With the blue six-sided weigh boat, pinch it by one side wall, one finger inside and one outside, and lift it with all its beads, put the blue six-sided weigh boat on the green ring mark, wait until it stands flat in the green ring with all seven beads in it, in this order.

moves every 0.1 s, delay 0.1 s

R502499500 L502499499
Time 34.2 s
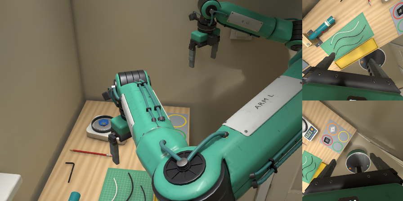C535 R551646525500600500578500563110e641617527 L490655410501600500578499562110e517587322

R502502500 L502501499
R502509500e498508499 L501508499e500512502
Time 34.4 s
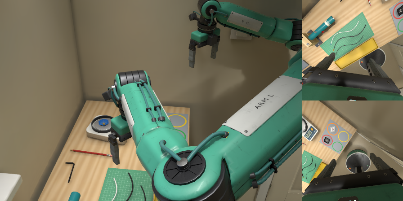C535 R551646525500600500578500563110e641617527 L490655410501600500578499562110e517587322

R502517500e498517499 L501517500e500521502
R501522500e498521500 L501522500e500525502
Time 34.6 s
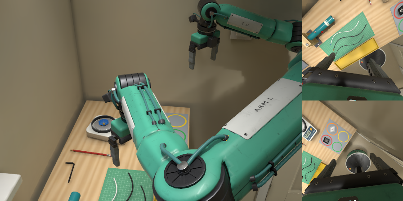C535 R552649525500600500578500563110e642619526 L490658410501600500578499562110e517589322

R501521500e498520500 L501521500e500525501
R501518500e498519500 L502518499e500522501
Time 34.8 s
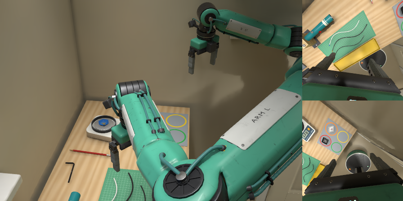C535 R551654525500600500578500563110e642624526 L490663410501600500578499563110e517594322

R502511499e497515500 L502511499e499516501
R502503499
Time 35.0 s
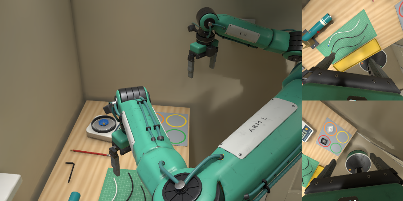C535 R551658525500600500578500563110e641628527 L490667410501600500578499562110e517598322

L502498499
hold
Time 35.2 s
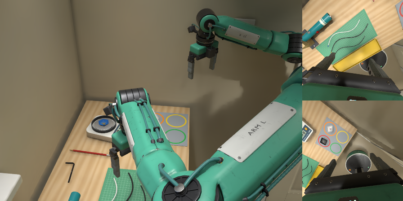C535 R551658525500600500578500563110e641630527 L490667410501600500578499562110e517600322

hold
hold
L498501509500504501490
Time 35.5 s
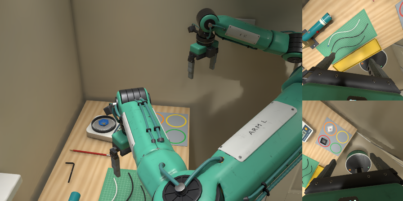C535 R551658525500600500578500563110e641630527 L490667410501600500578499562110e517599322

L494502520500508503481
L490503530500511504500
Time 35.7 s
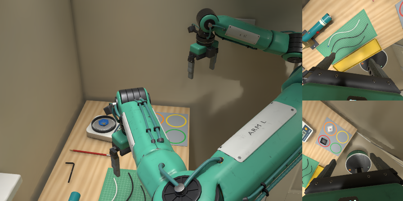C535 R551658525500600500578500563110e641630527 L490668411500600500579499561100e517601323

L488505537501514505491
L486506544501517506500
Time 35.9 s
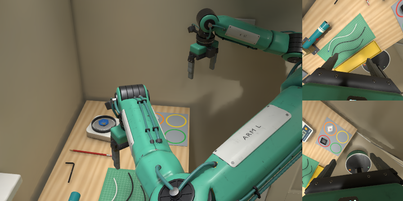C535 R551658525500600500578500563110e641630527 L488669418498600500584502554091e516608328

L486507547500518506490
L485508549500518507500
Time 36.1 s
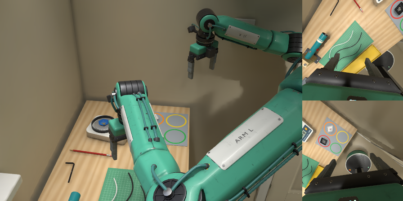C535 R551658525500600500578500563110e641630527 L484670427494600502590505543082e514616337

L485509549501518507491
L485509548501518506500
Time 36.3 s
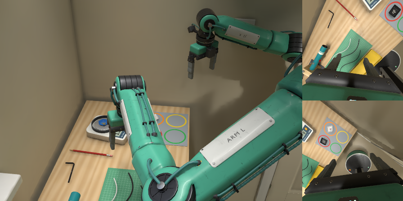C535 R551658525500600500578500563110e641630527 L481672438490599502595509531072e513623347

L486509547501518506490
L486511547501519507500
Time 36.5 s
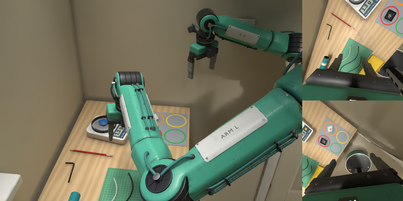C535 R551658525500600500578500563110e641630527 L477674448486599505598513518063e512626356

L486512546501518507491
L486513544501518507500
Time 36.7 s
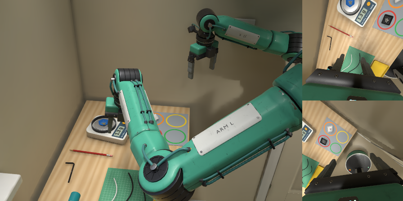C535 R551658525500600500578500563110e641630527 L474677459483598507598517504053e511629365

L487513542501518507491
L488514539501518506500
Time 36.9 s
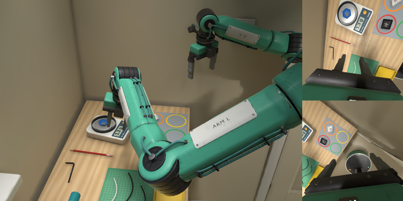C535 R551658525500600500578500563110e641630527 L471680469479597510597522491044e510630374

L488514537501518506490
L489516535501518507500
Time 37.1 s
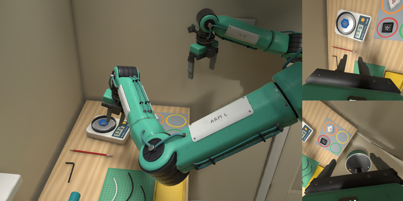C535 R551658525500600500578500563110e641630527 L468683478477596514594526478035e511631381

L489517533501519507491
L490518529501519506500
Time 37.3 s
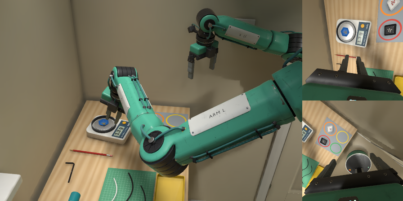C535 R551658525500600500578500563110e641630527 L465686486474595517589530466025e511631388

L491518525501518506492
L493518520501516506500
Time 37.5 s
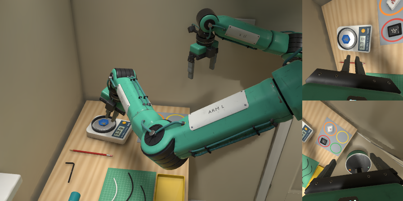C535 R551658525500600500578500563110e641630527 L463690493473594521582534453016e512631394

L494517515501515505500
L495514510501512504500
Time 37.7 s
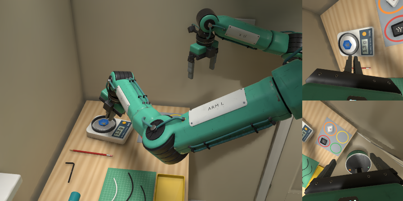C535 R551658525500600500578500563110e641630527 L461694498472593525574538444006e513632398

L496511506501509503500
L499508503501507502500
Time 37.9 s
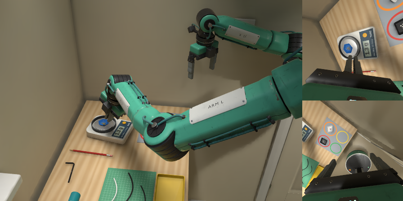C535 R551658525500600500578500563110e641630527 L459697500472592528567540437006e513632400

L500505501501505502500
hold
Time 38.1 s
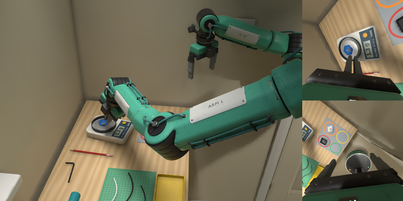C535 R551658525500600500578500563110e641630527 L458699502472591531562542434006e514632401

hold
hold
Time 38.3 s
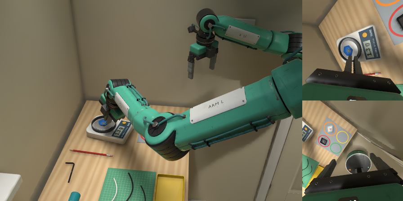C535 R551658525500600500578500563110e641630527 L458700502472591532561542433006e514632401

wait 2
L503498500
L503497500
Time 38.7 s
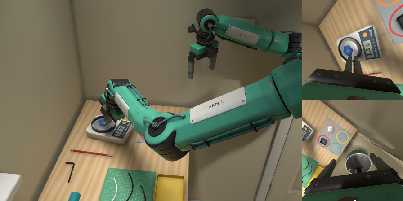C535 R551658525500600500578500563110e641630527 L458700502472591532561543433006e514632401

hold
hold
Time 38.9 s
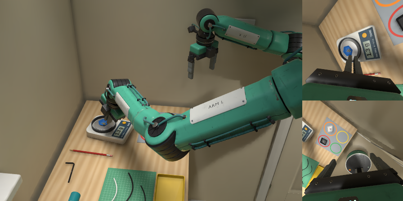C535 R551658525500600500578500563110e641630527 L459700502472591532561542433006e514632401

hold
L500505504
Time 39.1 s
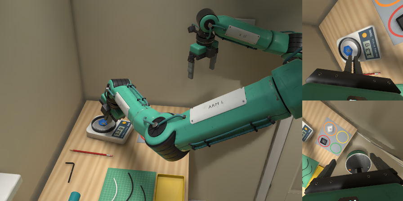C535 R551658525500600500578500563110e641630527 L459699502472591532561542433006e514632401

L499512508499499500500
L499514509499498500500
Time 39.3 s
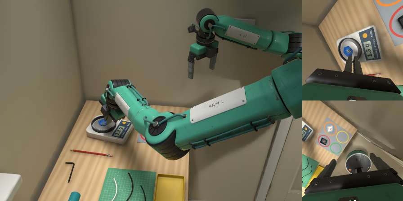C535 R551658525500600500578500563110e641630527 L458701503472591532561542433006e514632402

L498513508
L498511504
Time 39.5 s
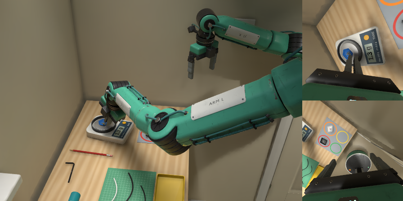C535 R551658525500600500578500563110e641630527 L457705505471591530562542434006e516633406

L499508502
L500504501
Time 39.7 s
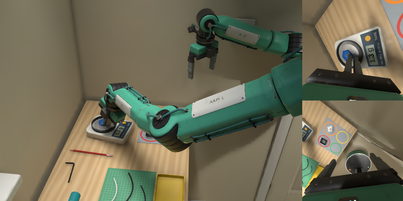C535 R551658525500600500578500563110e641630527 L457707506471591530562542434006e517633409

L500501501
L501500500
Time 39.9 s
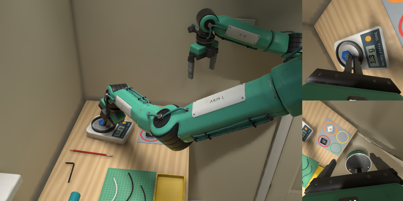C535 R551658525500600500578500563110e641630527 L456708506471591530562542434006e517633411

hold
L502499499500500500497
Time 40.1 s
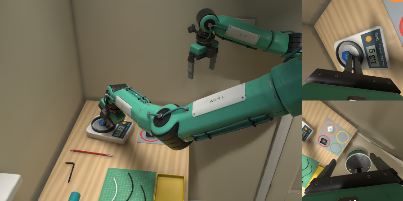C535 R551658525500600500578500563110e641630527 L456709506471591530562542434006e518633411

hold
hold
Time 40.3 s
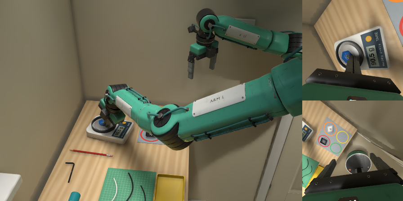C535 R551658525500600500578500563110e641630527 L456708506471591531562542434000e518633411

hold
hold
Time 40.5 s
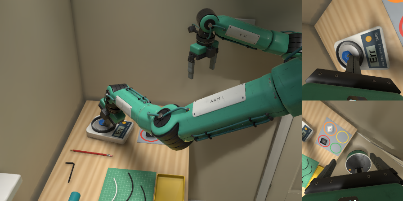C535 R551658525500600500578500563110e641630527 L456708506471591531562542434000e518633411

hold
L501498499504500504500
L501495499507500508500
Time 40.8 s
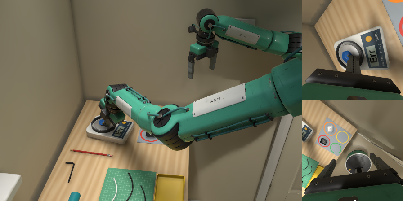C535 R551658525500600500578500563110e641630527 L456708506471590531562543434000e517633411

L502491499508500508500
L503487500508500507500
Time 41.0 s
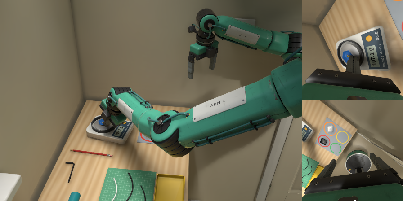C535 R551658525500600500578500563110e641630527 L456708506465586537559551437000e517635406

L506483499505500505500
L511480499
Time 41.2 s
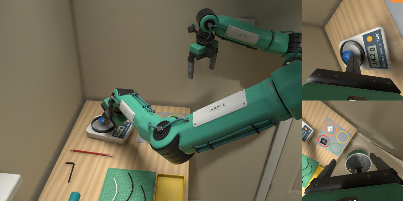C535 R551658525500600500578500563110e641630527 L457705506461582541556557440000e517636402

L520478498
L529480497
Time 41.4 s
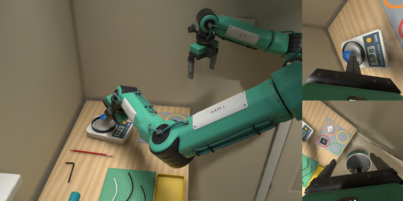C535 R551658525500600500578500563110e641630527 L459700506460582542556557440000e516636398

L537483496
L544487494
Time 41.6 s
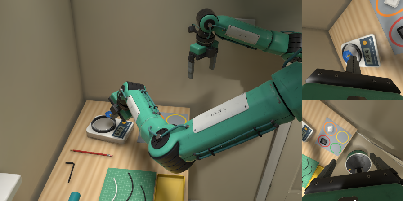C535 R551658525500600500578500563110e641630527 L466696505460582542556558440000e516637395

L548491494
L551495494
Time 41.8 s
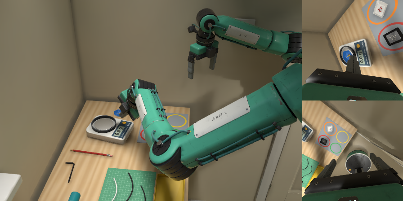C535 R551658525500600500578500563110e641630527 L476694503460582541556558440000e517638390

L553498494
L552501494
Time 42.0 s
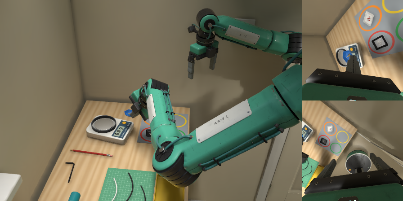C535 R551658525500600500578500563110e641630527 L487693502460582541556558440000e518641387

L553505494
L551507494
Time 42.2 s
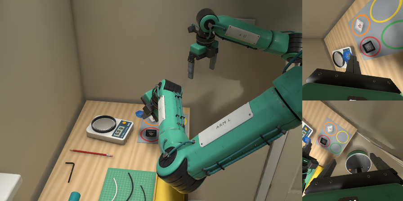C535 R551658525500600500578500563110e641630527 L498694501460582541556557440000e521643385

L552511494
L549515494
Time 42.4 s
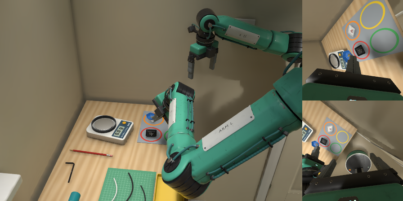C535 R551658525500600500578500563110e641630527 L509696499460582541556557440000e524646383

L544519495
L537521496
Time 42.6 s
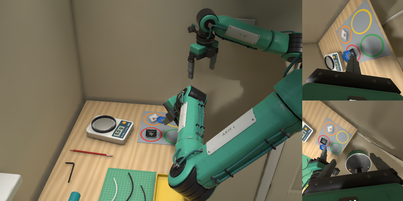C535 R551658525500600500578500563110e641630527 L519700498460582541556557440000e528650383

L527523496
L519522497
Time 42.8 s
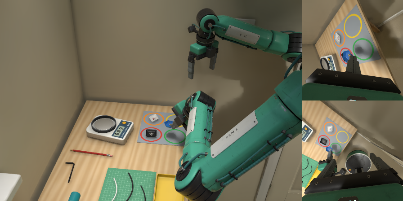C535 R551658525500600500578500563110e641630527 L526705497460582541556557440000e532653382

L512518498
L508513499
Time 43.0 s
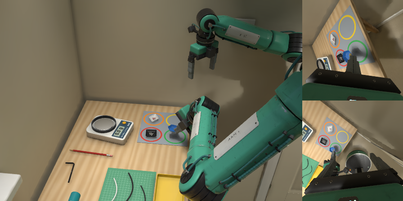C535 R551658525500600500578500563110e641630527 L529710497460582541556557440000e535655382

L503506499
hold
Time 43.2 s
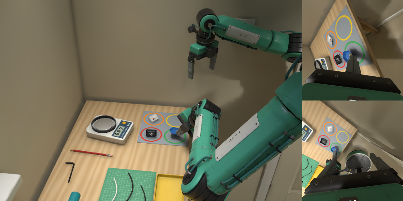C535 R551658525500600500578500563110e641630527 L530712497460582541556557440000e537656382

hold
L501499500
hold
L502503501
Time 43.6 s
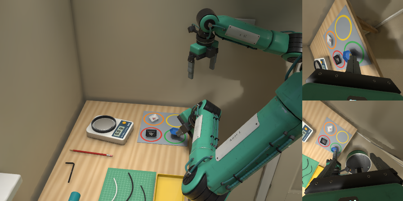C535 R551658525500600500578500563110e641630527 L530712496460582541556557440000e537656382

L502506501500500499500
L502507501499500498500
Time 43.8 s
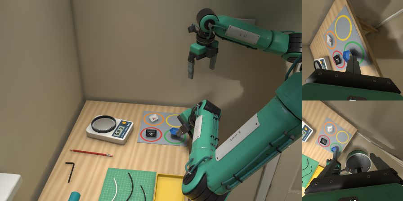C535 R551658525500600500578500563110e641630527 L530713497460582541556557440000e537657382

L502507501498500498500
L502505501498500498500
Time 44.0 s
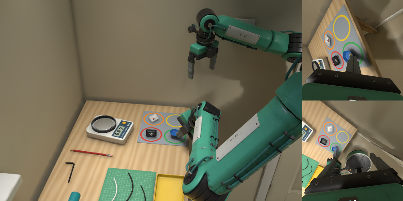C535 R551658525500600500578500563110e641630527 L530715497461583541557556440000e537657383

L501504500498500497500
L501503500497500497500
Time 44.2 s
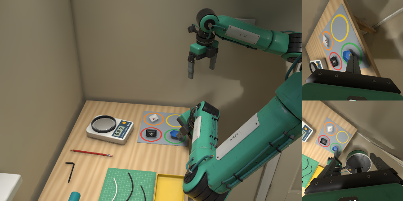C535 R551658525500600500578500563110e641630527 L531716497463584539558554439000e538657384

L501501500498500498500
L501500500499500499500
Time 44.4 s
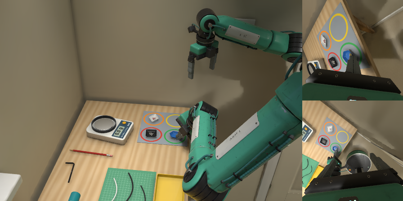C535 R551658525500600500578500563110e641630527 L531717497465586538559551438000e537657385

hold
hold
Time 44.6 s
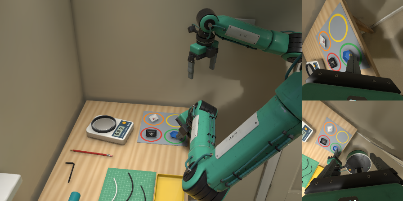C535 R551658525500600500578500563110e641630527 L531717497466586537559550437000e537657385

hold
hold
L501500499
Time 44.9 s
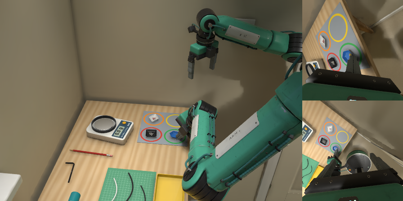C535 R551658525500600500578500563110e641630527 L531717497466586537559550437000e537657385

L500500499
hold
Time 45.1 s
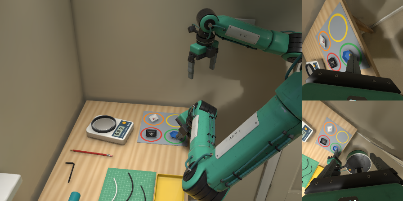C535 R551658525500600500578500563110e641630527 L531717497466586537559550437000e537657385

L500500499
hold
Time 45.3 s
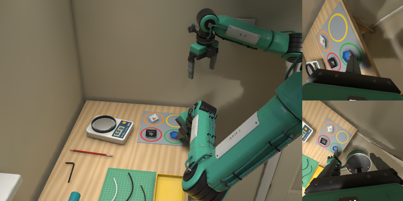C535 R551658525500600500578500563110e641630527 L530717497466586537559550437000e537657385

hold
L501500499499499500508
hold
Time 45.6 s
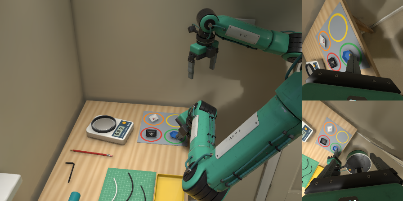C535 R551658525500600500578500563110e641630527 L530717497466586537559550437000e537657385

L502498498499500500500
L503495497
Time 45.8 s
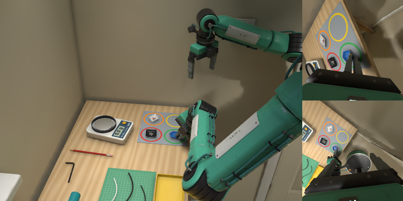C535 R551658525500600500578500563110e641630527 L530717497465587536560550437006e537657385

L505489496
L506483496500500500516e494496498
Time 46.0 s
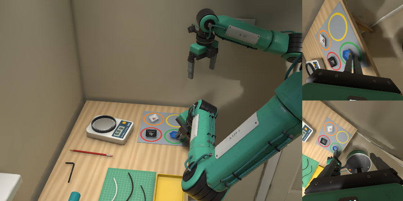C535 R551658525500600500578500563110e641630527 L531716496466587536560550437006e537657385

L506477495e492494498
L506472495500500500540
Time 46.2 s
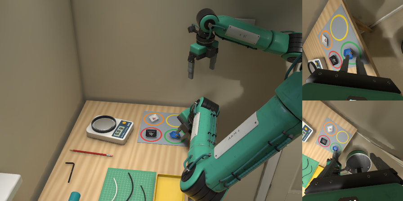C535 R551658525500600500578500563110e641630527 L532712495466587536560550437022e536656384

L504467496500500500540
L503466499500500500540
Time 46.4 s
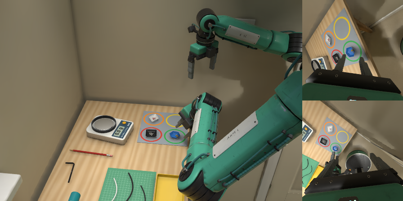C535 R551658525500600500578500563110e641630527 L533706494466587536560550437054e534655383

L501469501500500500540
L500475501500500500527
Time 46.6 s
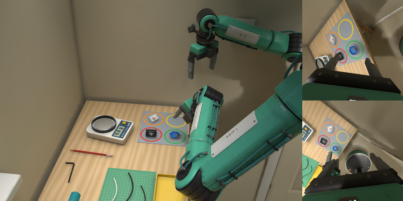C535 R551658525500600500578500563110e641630527 L533699494466587536560550437093e532653383

L500485500
L500494500
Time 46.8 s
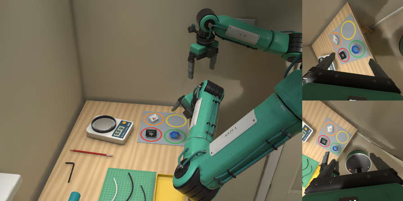C535 R551658525500600500578500563110e641630527 L533694494466587536560550437110e531652384

hold
hold
hold
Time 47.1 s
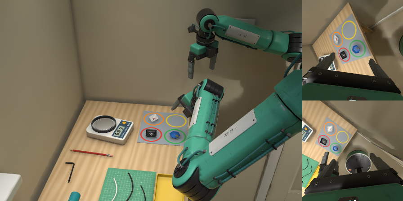C535 R551658525500600500578500563110e641630527 L533694494466587536560550437110e531652384

hold
hold
L502499501
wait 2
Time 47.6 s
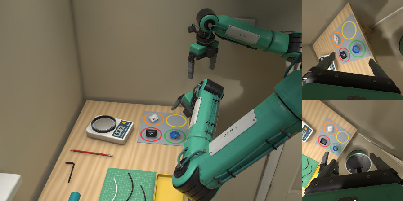C535 R551658525500600500578500563110e641630527 L533694495466587536560550437110e531652384

hold
hold
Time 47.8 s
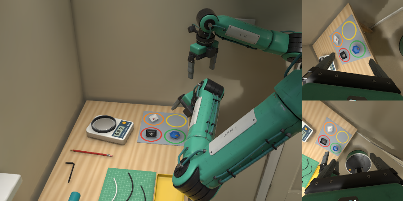C535 R551658525500600500578500563110e641630527 L533694495466587536560550437110e531652384

hold
hold
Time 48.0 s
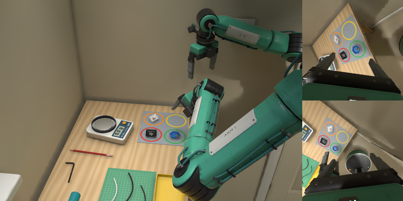C535 R551658525500600500578500563110e641630527 L533694495466587536560550437110e531652384

hold
hold
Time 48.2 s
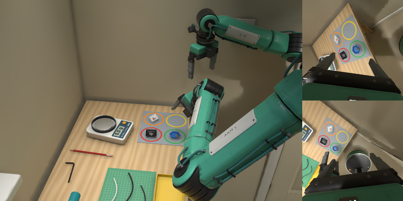C535 R551658525500600500578500563110e641630527 L533694495466587536560550437110e531652384

hold
hold
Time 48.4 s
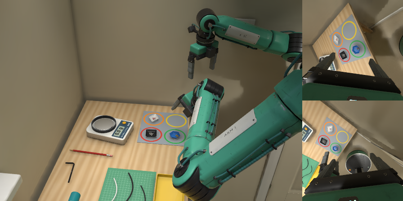C535 R551658525500600500578500563110e641630527 L533694495466587536560550437110e531652384

hold
hold
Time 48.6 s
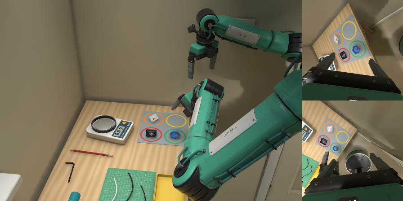C535 R551658525500600500578500563110e641630527 L533694495466587536560550437110e531652384

hold
hold
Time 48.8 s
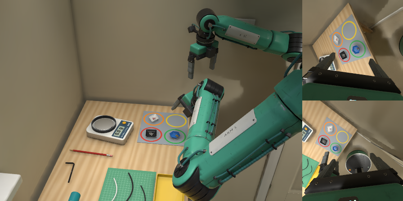C535 R551658525500600500578500563110e641630527 L533694495466587536560550437110e531652384

hold
hold
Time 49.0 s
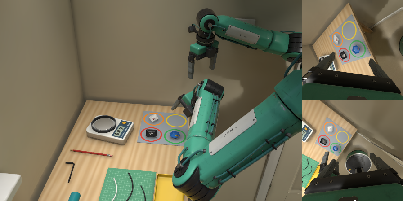C535 R551658525500600500578500563110e641630527 L533694495466587536560550437110e531652384

hold
hold
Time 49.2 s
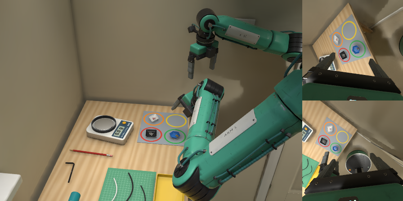C535 R551658525500600500578500563110e641630527 L533694495466587536560550437110e531652384

hold
hold
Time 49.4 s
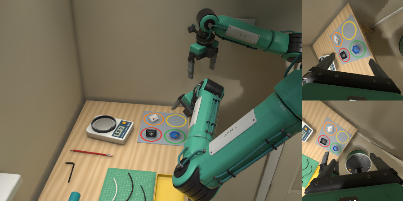C535 R551658525500600500578500563110e641630527 L533694495466587536560550437110e531652384

hold
hold
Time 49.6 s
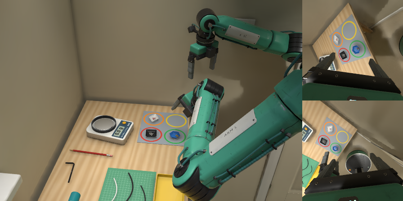C535 R551658525500600500578500563110e641630527 L533694495466587536560550437110e531652384

hold
hold
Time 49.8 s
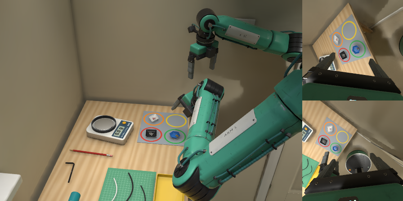C535 R551658525500600500578500563110e641630527 L533694495466587536560550437110e531652384

hold
hold
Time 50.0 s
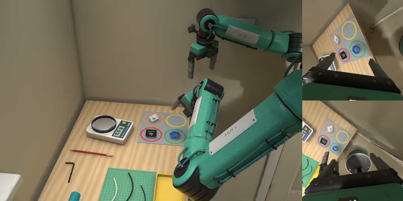C535 R551658525500600500578500563110e641630527 L533694495466587536560550437110e531652384

done
